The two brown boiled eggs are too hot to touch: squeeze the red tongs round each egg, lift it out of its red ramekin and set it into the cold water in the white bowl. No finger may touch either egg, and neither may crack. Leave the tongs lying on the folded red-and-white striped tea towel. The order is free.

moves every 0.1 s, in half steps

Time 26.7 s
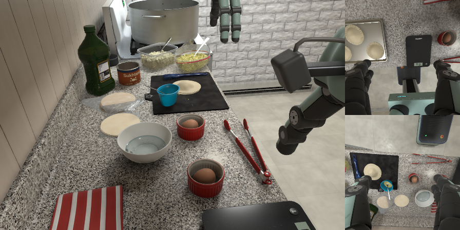C532 R538545441500600500511500401152t500408677i515590678m485590678e624490424 L543553293500600500489500599152t500592677i515409678m485409678e629487268

hold
R503508487500510500500t500504500i500497500m500497500
R511520467500524500500t500507500i500493500m500493500
R517530451500538500500t500510500i500490500m500490500
R521536441500546500500t500510500i500489500m500489500
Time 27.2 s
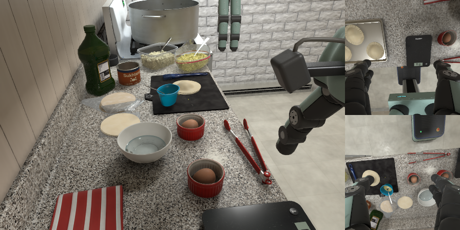C532 R541550433500600500490500401142t500417677i515581679m485581679e628487423 L543553293500600500489500599152t500592677i515409678m485409678e628487268

R522542436500550500500t500509500i500489500m500489500
R522548434500550500500t500508500i500489500m500489500
R522550434499550501500t500506499i500490499m500490499
R522552434499550501500t500506499i500490499m500490499
R522556436497552500500t500506500i500489500m500489500
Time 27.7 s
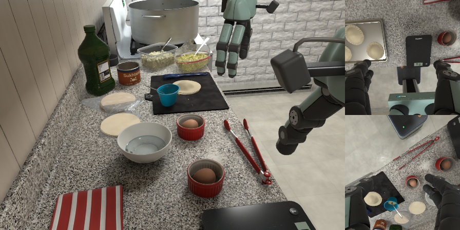C532 R546564416500600500446500416115t500428676i515565678m485565678e634483420 L543553293500600500489500599152t500592677i515409678m485409678e628487268

R522560436499552499500t500507500i500489500m500489500
R522562434500552500500t500508500i500488500m500488500
R522564434500552500500t500509500i500488500m500488500
R523566435499550501500t500509500i500488500m500488500
R522570436499550501500t500509500i500488500m500488500
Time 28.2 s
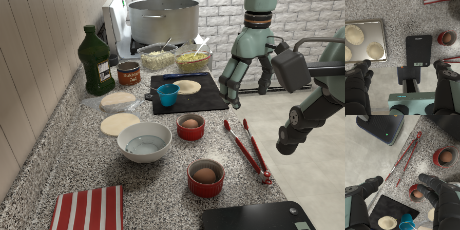C532 R552581398500600501413500450086t500440677i515548678m485548678e634482417 L543553293500600500489500599152t500592677i515409678m485409678e628487268

R522572439499550501500t500509500i500488500m500488500
R521570441500548500500t500509500i500490500m500490500
R518564444499542499500t500509500i500495500m500495500
R516556452497536500500t500510500i500497500m500497500
R510538471499524501500t500511500i500498500m500498500
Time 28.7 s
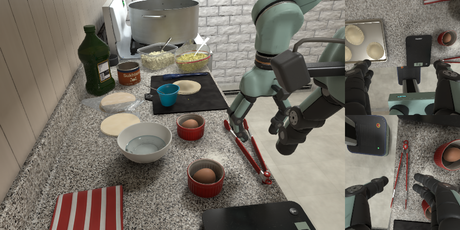C532 R556599384500600500401500487062t500454677i515538678m485538678e628483412 L543553293500600500489500599152t500592677i515409678m485409678e628487268

R505516488500512500500t500502500i500497500m500497500
Rt500510498i500490498m500490498
Rt500502500i500499500m500499500
Ri500499500m500499500
R499514501t500505500i500498500m500498500
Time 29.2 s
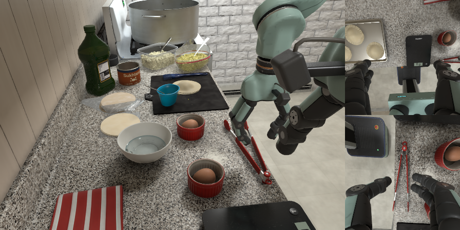C532 R557600383500600500401500490051t500460676i515534678m485534678e627484411 L543553293500600500489500599152t500592677i515409678m485409678e628487268

R499536501t500503500i500501500m500501500
R500550500t500503500i500498500m500498500
R500552500i500502501m500502501
R501548501
R500544500
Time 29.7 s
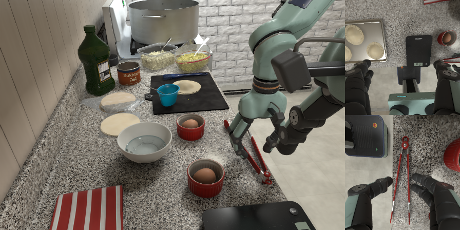C532 R557613383501600500401501490047t500464676i515534678m485534678e620487410 L543553293500600500489500599152t500592677i515409678m485409678e628487268

R500532500i500501500m500501500
hold
R501502501
hold
Ri500499500m500499500
Rt500503500i500496500m500496500
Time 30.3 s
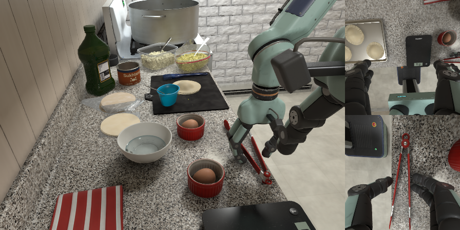C532 R557616383501600500401501490048t500464676i515534678m485534678e618488410 L543553293500600500489500599152t500592677i515409678m485409678e628487268

Rt500505500i500495500m500495500
Ri500495500m500495500
Rt500504500i500495500m500495500
Rt500504500i500495500m500494500
Rt500504500i500495500m500494500
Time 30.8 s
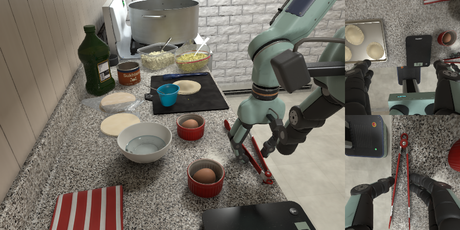C532 R557616383500600500401500490036t500469676i515527678m485528678e618488410 L543553293500600500489500599152t500592677i515409678m485409678e628487268

Rt500499500i500495500m500500499
Rt500499500i500495500m500501499
Ri500495500
Rt500506499i500497499m500495499
Rt500513496i500493497m500490498
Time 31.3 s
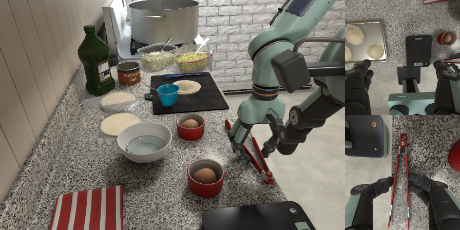C532 R557616383500600500401500490034t500468677i515522679m485528678e618488410 L543553293500600500489500599152t500592677i515409678m485409678e628487268

Rt500520493i500489495m500485496
Rt500519493i500487495m500486496
Rt500515496i500486496m500488497
R502490494496504502500t500509498i500488497m500490498
R508476485492510500500t500508498i500489497m500491497
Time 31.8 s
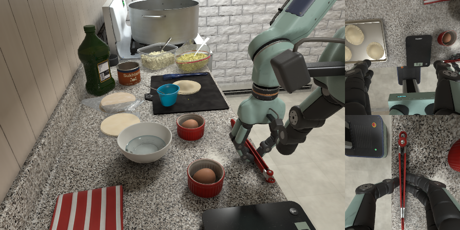C532 R557615383500600499400500491009t500483673i515514676m485516676e619488410 L543553293500600500489500599152t500592677i515409678m485409678e628487268

R511466478484516500500t500503500i500494499m500495499
R512464471479522500500t500504499
R511462467476524500500t500507499i500493498m500494499
R508456467475526501500t500510497i500491497m500493498
R502452467473526503500t500512496i500490496m500491497
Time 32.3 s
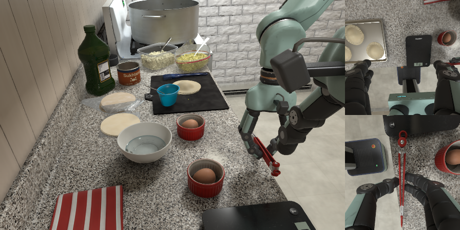C532 R559605374497598481401499511008t500483675i515513676m485514676e628484415 L543553293500600500489500599152t500592677i515409678m485409678e628487268

R497452468473526503500
R491450471473526503500t500512495i500488496m500489496
R484450475473528506500
R480450480474528509500
R478450483475526510500t500513495
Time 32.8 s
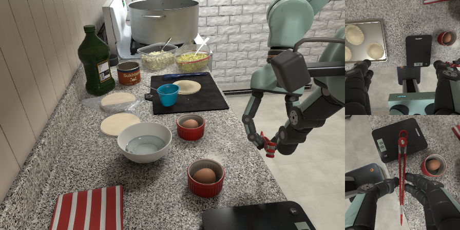C532 R556592367485590460407500536008t500483675i515512677m485514676e637481419 L543553293500600500489500599152t500592677i515409678m485409678e628487268

R472450486475526510500
R468450491477526511500
R466452499477528514500
R465454503477528514500
R462456509478526515500
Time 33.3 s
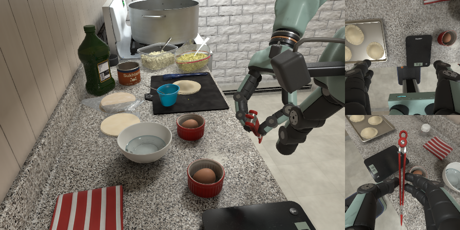C532 R547579365463577448419500558008t500483675i515512677m485514676e645479422 L543553293500600500489500599152t500592677i515409678m485409678e628487268

R460458512480526517500
R463464518481524515500
R469470520484522515500
R472474523487520515500
R476478521488518513500
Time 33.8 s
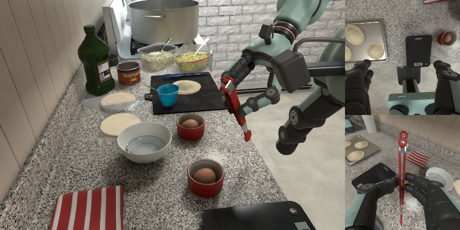C532 R537569370442562447433500574008t500483675i515512677m485514676e650478424 L543553293500600500489500599152t500592677i515409678m485409678e628487268

R477482520489516512500
R479484521489516512500
R485488516492510509500
Ri500487495m500489496
hold
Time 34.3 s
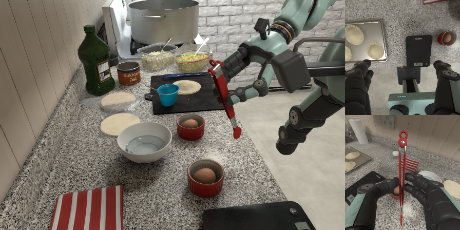C532 R532566374432553450441500581008t500483675i515512677m485514676e651479425 L543553293500600500489500599152t500592677i515409678m485409678e628487268

R499498499500502500500
hold
hold
R495494512496506504500t500512495i500489495m500490496
R487492523494512510500t500505498i500495498m500496498
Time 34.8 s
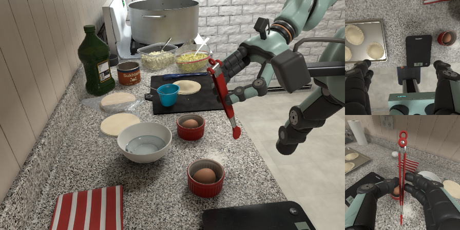C532 R531565375430552451443500582007t500483675i515512677m485513677e651479425 L543553293500600500489500599152t500592677i515409678m485409678e628487268

R482490532492514512500t500499500i500500501m500501500
R481492534492516512500i500501500
R481492537492516515500m500501500
R481492545491520516500t500502499i500499499m500499499
R479492556490522520500t500502499i500499499m500499499
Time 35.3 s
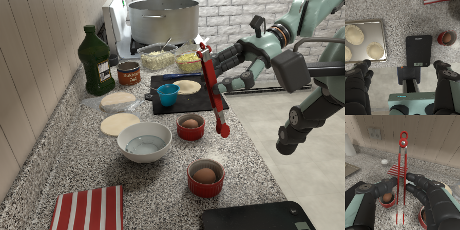C532 R526563385417539459456500590018t500477676i515517678m485518678e651479426 L543553293500600500489500599152t500592677i515409678m485409678e628487268

R481494563491524522500
R486496567491526522500t500503498i500498498
R490498569493526523500t500504498m500496498
R493500571494524524500t500505498
R499504574496524523500t500506498i500496498m500495498
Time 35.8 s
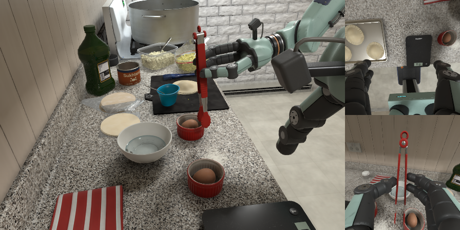C532 R522561404404517477477500597021t500476676i515518678m485520678e646482429 L543553293500600500489500599152t500592677i515409678m485409678e628487268

R506506572496522520500t500507497
R514504563497516516500i500496498m500494497
R519504551499510510500t500501500i500501500m500499500
R515504532t500498502i500501501m500501501
R506500511500502503500
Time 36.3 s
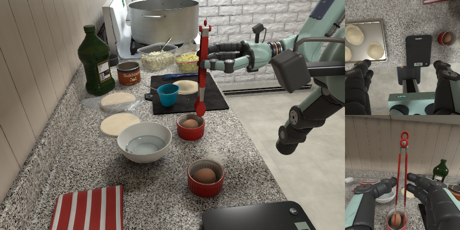C532 R525563419401506489489500599023t500475676i515519678m485521678e643484432 L543553293500600500489500599152t500592677i515409678m485409678e628487268

hold
R500500497
hold
R494500495
R485500490
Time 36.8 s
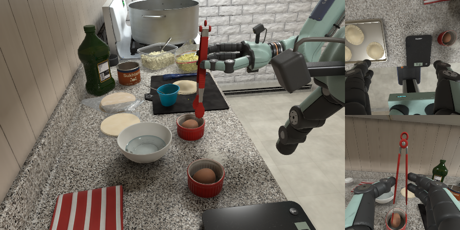C532 R525563419401505490490500599027t500472678i515521679m485523679e643485432 L543553293500600500489500599152t500592677i515409678m485409678e628487268

R482500487
R482502487
R482502487
R482504487
R488502489
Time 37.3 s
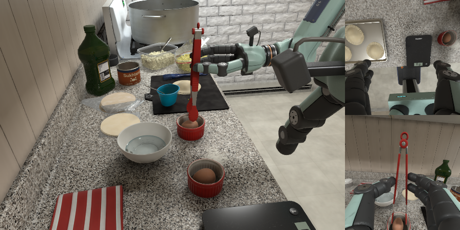C532 R520563415401505490490500599027t500472678i515521679m485523679e638486432 L543553293500600500489500599152t500592677i515409678m485409678e629487268

R496500496
hold
hold
R499512501
R497526500
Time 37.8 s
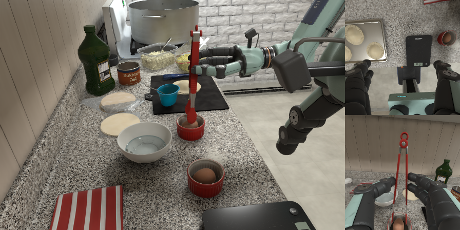C532 R519565415401505490490500599027t500472678i515521679m485523679e637487432 L543553293500600500489500599152t500592677i515409678m485409678e628487268

R497534500
R499534501
R500532500
R500528500
R500516500
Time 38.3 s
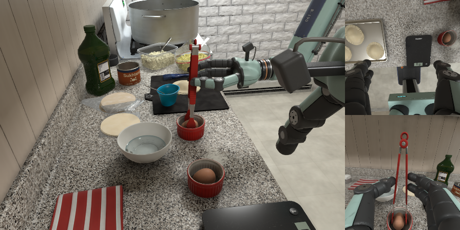C532 R519574415401505490490500599027t500472678i515521679m485523679e630492435 L543553293500600500489500599152t500592677i515409678m485409678e629487268

hold
R501500499
hold
Rt500504498m500496499
Rt500508497i500495498m500494498
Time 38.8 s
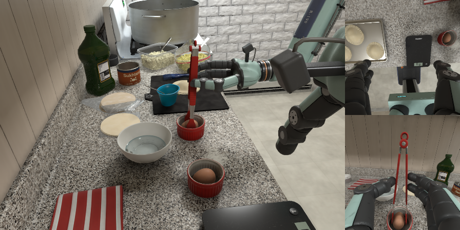C532 R519574415401505490490500599027t500472677i515521679m485523679e629493435 L543553293500600500489500599152t500592677i515409678m485409678e628487268

Rt500512496i500492497m500491497
Rt500513496i500491497m500490497
R500498500t500512496m500490497
Ri500491497
hold
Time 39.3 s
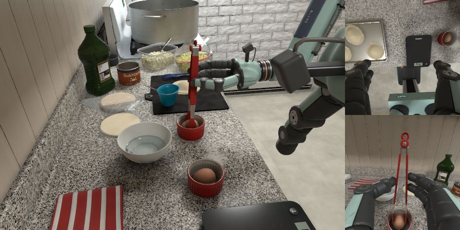C532 R519574415401505490490500599024t500474677i515520678m485522678e629493435 L543553293500600500489500599152t500592677i515409678m485409678e628487268

R500498500
R500478500
R500454497
R495430493
R489416488
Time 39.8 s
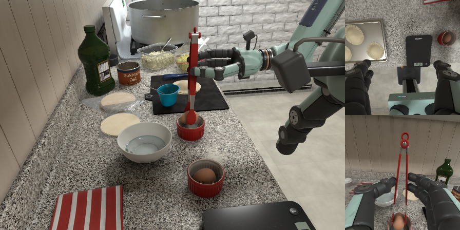C532 R518563414401505490490500599024t500474676i515520678m485522678e635488432 L543553293500600500489500599152t500592677i515409678m485409678e628487268

R470428468
R450452445
R434478430
R428492428
R432500429
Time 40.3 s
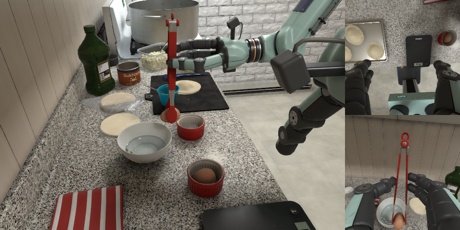C532 R502554399401505490490500599024t500474676i515520678m485522678e632486426 L543553293500600500489500599152t500592677i515409678m485409678e629487268

R436502430
R444508440
R455514452
R474512472
hold
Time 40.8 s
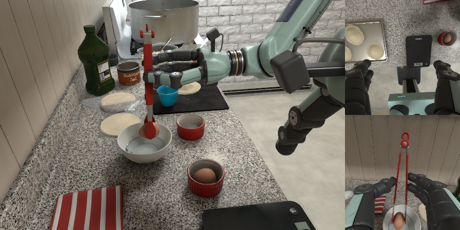C532 R491557386401505490490500599024t500474676i515520678m485522678e619492421 L543553293500600500489500599152t500592677i515409678m485409678e629487268

hold
R501498501
hold
R500506500
R497526500
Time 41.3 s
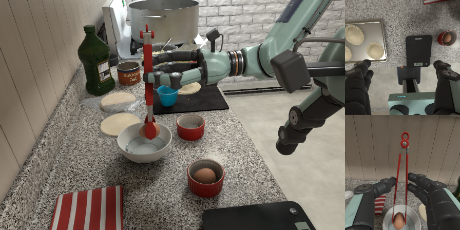C532 R491558387401505490490500599024t500474676i515520678m485522678e618492421 L543553293500600500489500599152t500592677i515409678m485409678e628487268

R496540502e472524507
R494544500
R499540499
R500534500
R500532500
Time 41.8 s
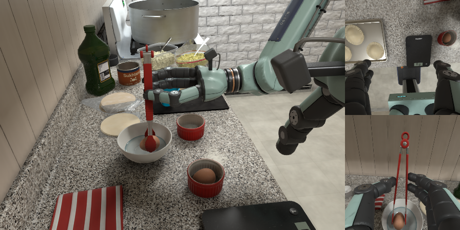C532 R490569387401505490490500599024t500474676i515520678m485522678e611498422 L543553293500600500489500599152t500592677i515409678m485409678e628487268

R500528500
R501524499
R501512499
hold
hold
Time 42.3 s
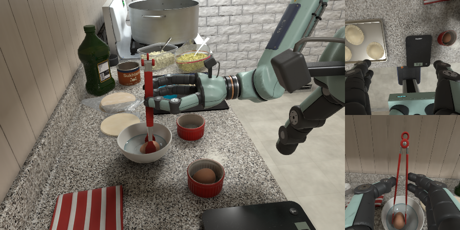C532 R490573387401505490490500599024t500474676i515520678m485522678e608501421 L543553293500600500489500599152t500592677i515409678m485409678e628487268

Rt500509497i500492498m500491497
R500500500t500507498i500494499m500493498
Rt500505499i500496499m500494498
Rt500504499m500495498
Rt500504499i500497499
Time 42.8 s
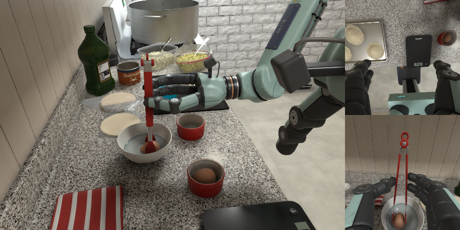C532 R490573387401505490490500599025t500473677i515520678m485522678e608501421 L543553293500600500489500599152t500592677i515409678m485409678e628487268

Rt500503499i500498499m500496499
hold
Rm500497499
Rt500503499
Ri500499500
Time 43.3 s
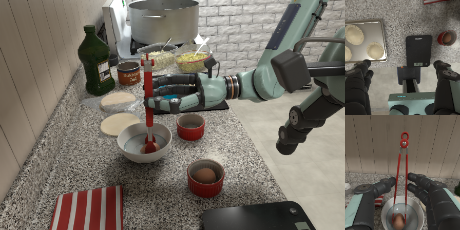C532 R490573387401505490490500599026t500473677i515520678m485522678e608501421 L543553293500600500489500599152t500592677i515409678m485409678e628487268

hold
Rt500502499
hold
Rm500497499
hold
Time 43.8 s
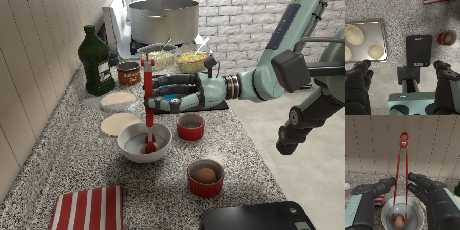C532 R490573387401505490490500599027t500472677i515521679m485523678e608501421 L543553293500600500489500599152t500592677i515409678m485409678e628487268

hold
hold
hold
R501474499
R505444497
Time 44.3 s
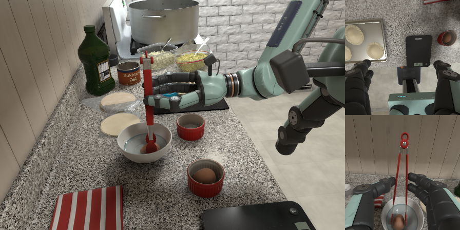C532 R490569386401505490490500599027t500472677i515521679m485523678e609499421 L543553293500600500489500599152t500592677i515409678m485409678e628487268

R520422486
R540424474499500499500
R564450455e553458491
R578478449e540470488
R560496460e523478477
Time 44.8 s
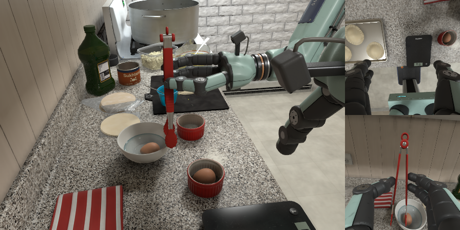C532 R504556377401505490490500599028t500472677i515521679m485523678e623488419 L543553293500600500489500599152t500592677i515409678m485409678e628487268

R534500477e512484471
R520502486e508484467
R519500488e509484463
R520498486e512482460
R520500486e512484457
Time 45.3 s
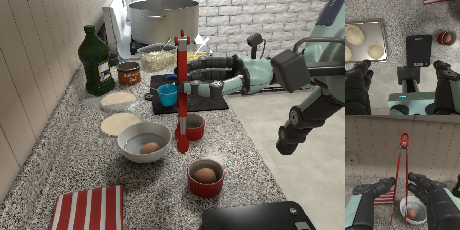C532 R510557373401505489489500599028t500472677i515521679m485523678e626483410 L543553293500600500489500599152t500592677i515409678m485409678e628487268

R519500488e513484452
R519500488e513484450
R520498486e515484447
R522500485e515486444
R522502485e516488440
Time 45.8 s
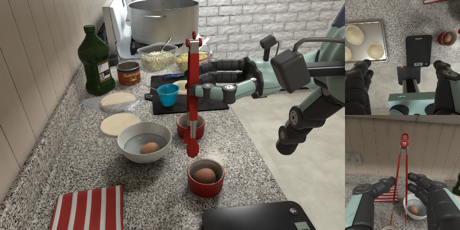C532 R516557369401505489489500599028t500472677i515521679m485523678e630479396 L543553293500600500489500599152t500592677i515409678m485409678e628487268

R522504485e517490435
R523504483e519492431
R525502484e521494425
R525502484e522496421
R524504482e524500419
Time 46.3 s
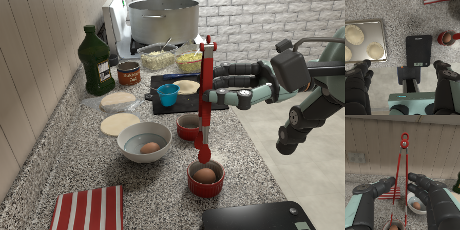C532 R522558365401505489489500599028t500472677i515521679m485523678e635477378 L543553293500600500489500599152t500592677i515409678m485409678e628487268

R529514480e517508411
R534530477e512520393
R526524483e506522415
R511510491e503512460
Re500502492
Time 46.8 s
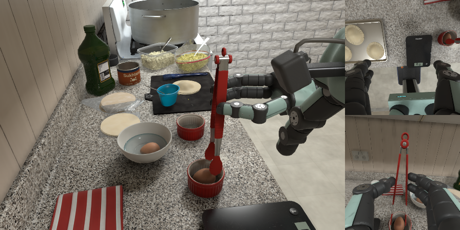C532 R528562360401505490490500599028t500472677i515521679m485523678e638480358 L543553293500600500489500599152t500592677i515409678m485409678e628487268

hold
R500500500
R492510500
R480524504
R479534505
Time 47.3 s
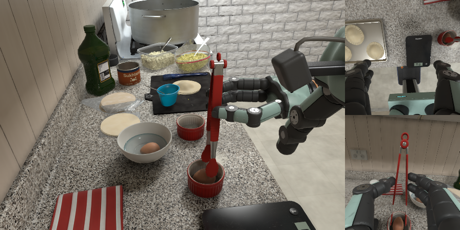C532 R525566361401505490490500599028t500472677i515521679m485523678e634482356 L543553293500600500489500599152t500592677i515409678m485409678e629487268

R486538501
R496538499
R500534500
R499524501
hold
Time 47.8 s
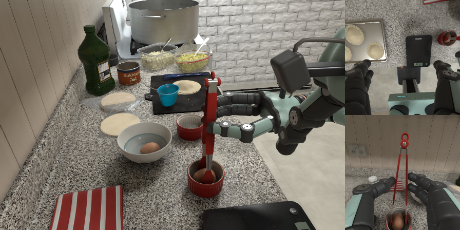C532 R524574361401505490490500599028t500472677i515521679m485523678e626490348 L543553293500600500489500599152t500592677i515409678m485409678e629487268

hold
R503498500
Ri500497499
Rt500507499i500495498m500494499
Rt500511497i500492497m500492498
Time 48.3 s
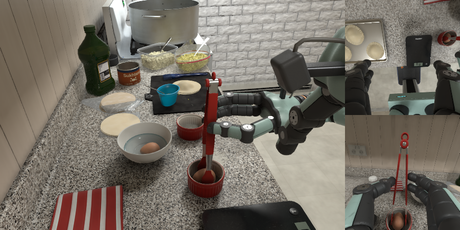C532 R524574361401505490490500599026t500473677i515520678m485522678e626490348 L543553293500600500489500599152t500592677i515409678m485409678e628487268

Rt500513496i500490496m500490497
hold
hold
R500474500i500491497
R499448501
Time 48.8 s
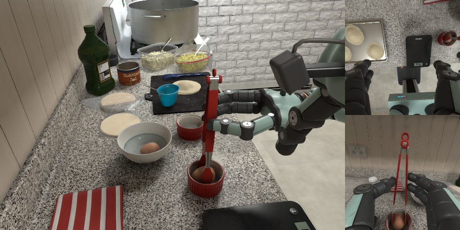C532 R524571361401505490490500599024t500474676i515520678m485522678e627488350 L543553293500600500489500599152t500592677i515409678m485409678e628487268

R495426506
R485420516
R462434533
R441456552
R429480565
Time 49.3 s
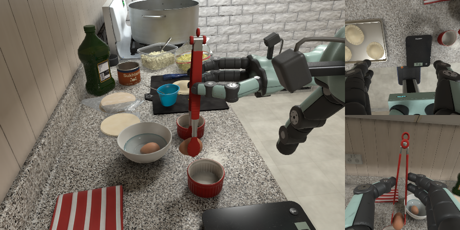C532 R514555370401505490490500599024t500474676i515520678m485521678e635479366 L543553293500600500489500599152t500592677i515409678m485409678e628487268

R426492568
R426498568
R426500568
R429504565
R433504561
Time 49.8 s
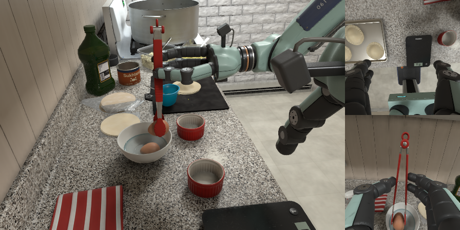C532 R495555388401505490490500599024t500474676i515520678m485521678e621484374 L543553293500600500489500599152t500592677i515409678m485409678e629486268

R445510550
R457514539
R476510521
hold
hold
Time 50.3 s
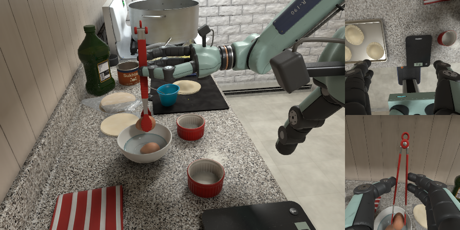C532 R487557395401505490490500599024t500474676i515520678m485521678e613489377 L543553293500600500489500599152t500592677i515409678m485409678e629487268

hold
hold
hold
R486510498
R470522495
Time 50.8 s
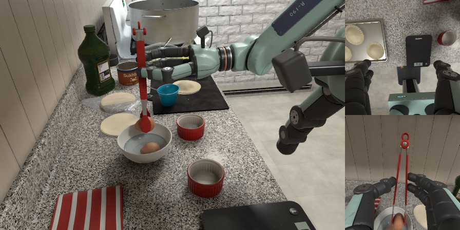C532 R485558395401505490490500599024t500474676i515520678m485521678e612490377 L543553293500600500489500599152t500592677i515409678m485409678e628487268

R464532495
R473532497
R486530498
R494528500
R497528500
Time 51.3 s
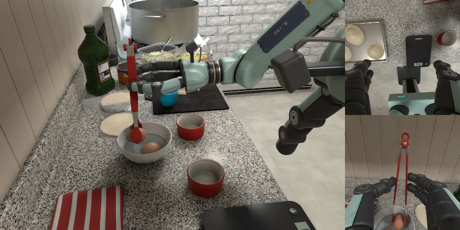C532 R480567394401505490490500599024t500474676i515520678m485521678e604498374 L543553293500600500489500599152t500592677i515409678m485409678e629487268

R500526500
R500516500
R501506499
hold
hold
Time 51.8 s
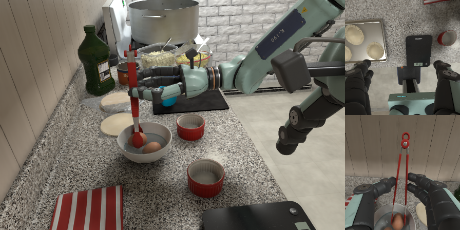C532 R480570394401505490490500599024t500474676i515520678m485521678e602500373 L543553293500600500489500599152t500592677i515409678m485409678e628487268

hold
Rt500509498i500493498m500493498
Rt500506498i500495498m500494498
Rt500505499i500496499m500495499
Rt500504499i500497499m500496499
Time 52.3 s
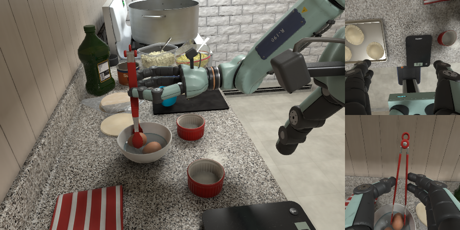C532 R480570394401505490490500599025t500473677i515520678m485521678e602500373 L543553293500600500489500599152t500592677i515409678m485409678e628487268

Rt500504499m500497499
Rt500503499i500498499
Rm500498499
hold
Ri500498500
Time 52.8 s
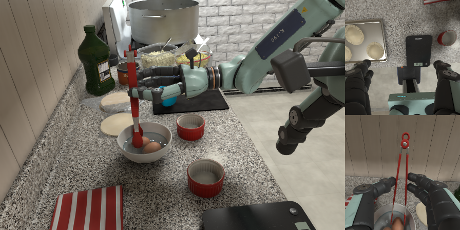C532 R480570394401505490490500599026t500473677i515520678m485522678e602500373 L543553293500600500489500599152t500592677i515409678m485409678e628487268

hold
Ri500498500
Rt500503499
hold
hold
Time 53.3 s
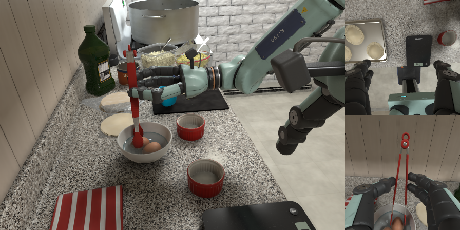C532 R480570394401505490490500599027t500472677i515521678m485522678e602500373 L543553293500600500489500599152t500592677i515409678m485409678e628487268

hold
hold
hold
hold
R500484500
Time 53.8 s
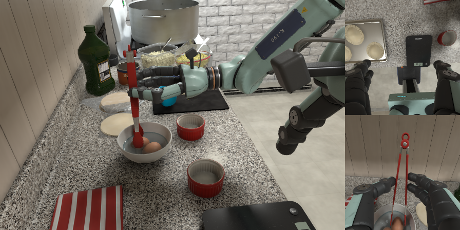C532 R480570394401506490490500599027t500472677i515521678m485522678e602500373 L543553293500600500489500599152t500592677i515409678m485409678e628487268

R500470500
R501460501
R501458501
R500472500
hold
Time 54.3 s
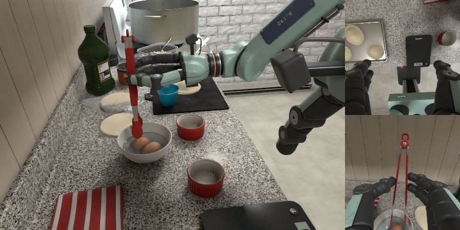C532 R480561394401506490490500599027t500472677i515521679m485523678e607495375 L543553293500600500489500599152t500592677i515409678m485409678e628487268

hold
hold
R497494492498506496500t500504499i500497499
R493488483497512489500t500510497i500492497m500492498
R490478472495516482500t500517494i500487495m500487496
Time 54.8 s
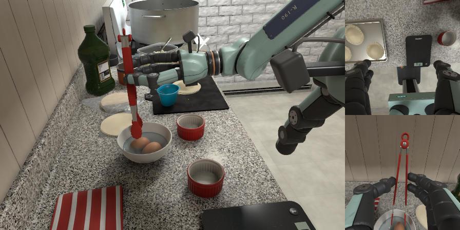C532 R478560392401511495495502600023t500474676i515519678m485521678e609493373 L543553293500600500489500599152t500592677i515409678m485409678e628487268

R488474468492518476500t500520493i500485495m500484495e540478464
R488480465490520475500i500487495e535492437
R487490464490522475500t500512496i500488496m500490497e525510412
R485496463489522477500i500488496m500491497e515520411
R484500461487524475500t500511496e506522433
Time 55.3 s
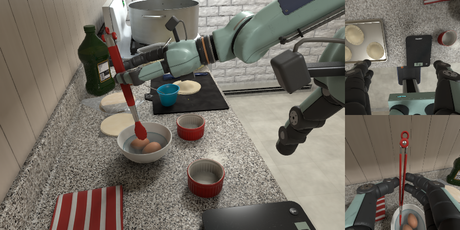C532 R475557383406533511515511598008t500483674i515513676m485513676e616493357 L543553293500600500489500599152t500592677i515409678m485409678e628487268

R484506461486524474500t500512496m500490497e498518463
R484508461484524475500
R482512463483522477500
R481514461482522476500
R482518463479522476500t500513495i500488496m500489496
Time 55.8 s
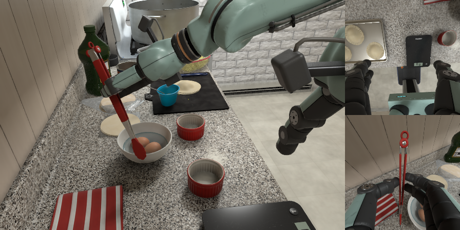C532 R470561373420555522539521590008t500483675i515513676m485513677e612497355 L543553293500600500489500599152t500592677i515409678m485409678e629487268

R482522463477520477500
R482528463478520480500
R481534461476520482500
R482542460473518482500
R481550461472518483500
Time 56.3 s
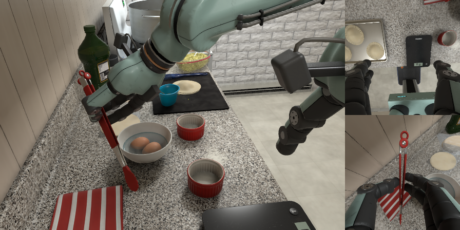C532 R465571362435573521559531574008t500483675i515512677m485513677e598507366 L543553293500600500489500599152t500592677i515409678m485409678e629487268

R481554461471518485500
R481560459469518486500
R479560460470516489500
R479562460468516491500
R481560464470516492500
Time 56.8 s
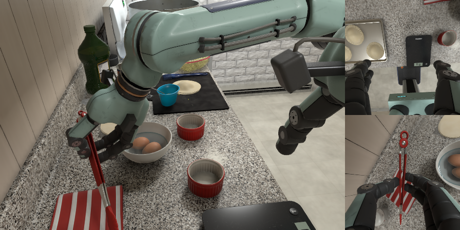C532 R460588351447584509574541553008t500483675i515512677m485513677e583528371 L543553293500600500489500599152t500592677i515409678m485409678e629487268

R484556470470516495500
R490554478474512496500e480548517
R495554488481508497500e485532526
R496558496490504499500e490520526
R497558500e491516522
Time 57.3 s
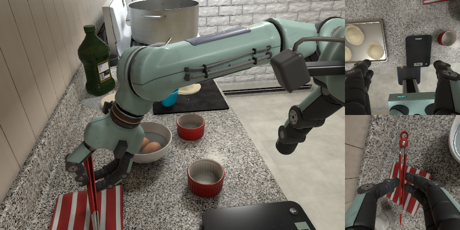C532 R458603347450587499580547538008t500483675i515512677m485513677e577541375 L543553293500600500489500599152t500592677i515409678m485409678e629487268

R499550501e493516520
R497538503e494516516
R497526503i500486494
hold
hold
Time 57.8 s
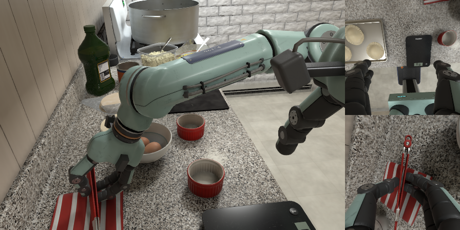C532 R457611348450586498580547538007t500482675i515514678m485511676e576545378 L543553293500600500489500599152t500592677i515409678m485409678e628487268

hold
R500498500t500513495i500486494m500493497
R497498497t500506498i500494498m500497499
R496498496t500499500i500501500m500500501
R496496496m500501500e497518495
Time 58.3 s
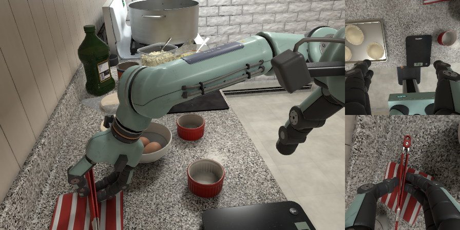C532 R456610347450586499579547539011t500480676i515515679m485513677e576546377 L543553293500600500489500599152t500592677i515409678m485409678e628487268

R494494498t500499500
R496498499t500501499i500500499m500500499
R494498498t500501499i500500499m500500499
R496492499t500498499i500504499m500504499
R499474499t500493499i500511498m500511499
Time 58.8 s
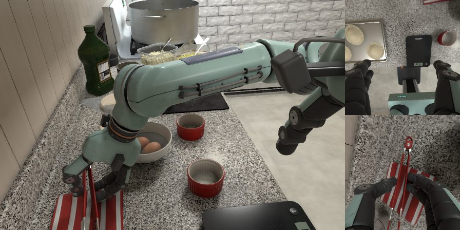C532 R455609347450587499580547539024t500474676i515521679m485519677e575551374 L543553293500600500489500599152t500592677i515409678m485409678e628487268

R503454500t500488499i500515498m500516499
R517442502t500485499i500517498m500519499
R527438505t500483499i500514500m500520499
R535440512t500490501i500509501m500512501
R542450510t500497501i500504501m500504501e522426560
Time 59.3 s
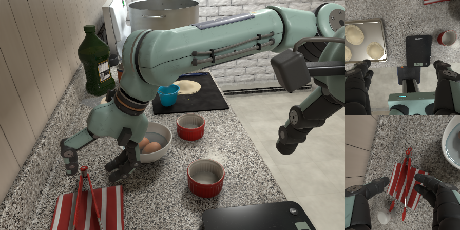C532 R461594348449586499579547539065t500455676i515540677m485544677e578537380 L543553293500600500489500599152t500592677i515409678m485409678e628487268

R549458511t500502501i500501501m500498501e526428558
R552460511t500503501m500497501
R555458514t500502500
R549460511
R529478507
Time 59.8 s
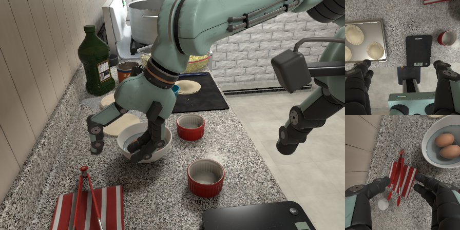C532 R474583351449586499579548539061t500458676i515541678m485541678e587518394 L543553293500600500489500599152t500592677i515409678m485409678e628487268

R507494501
hold
hold
hold
hold
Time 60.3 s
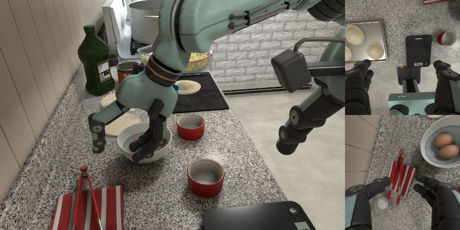C532 R474583351450586499579547539060t500458676i515541678m485541678e588517394 L543553293500600500489500599152t500592677i515409678m485409678e628487268

hold
hold
hold
hold
hold
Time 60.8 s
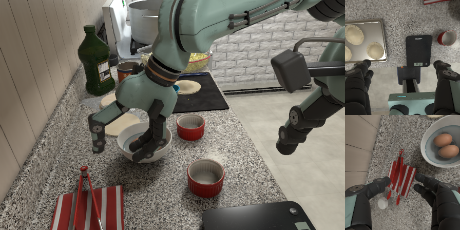C532 R474583351450586499579547539060t500458676i515541678m485541678e588517394 L543553293500600500489500599152t500592677i515409678m485409678e628487268

hold
hold
hold
hold
hold
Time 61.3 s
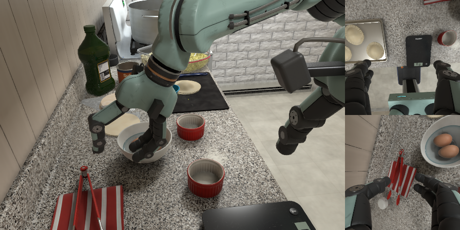C532 R474583351450586499579547539060t500458676i515541678m485541678e588517394 L543553293500600500489500599152t500592677i515409678m485409678e628487268

done
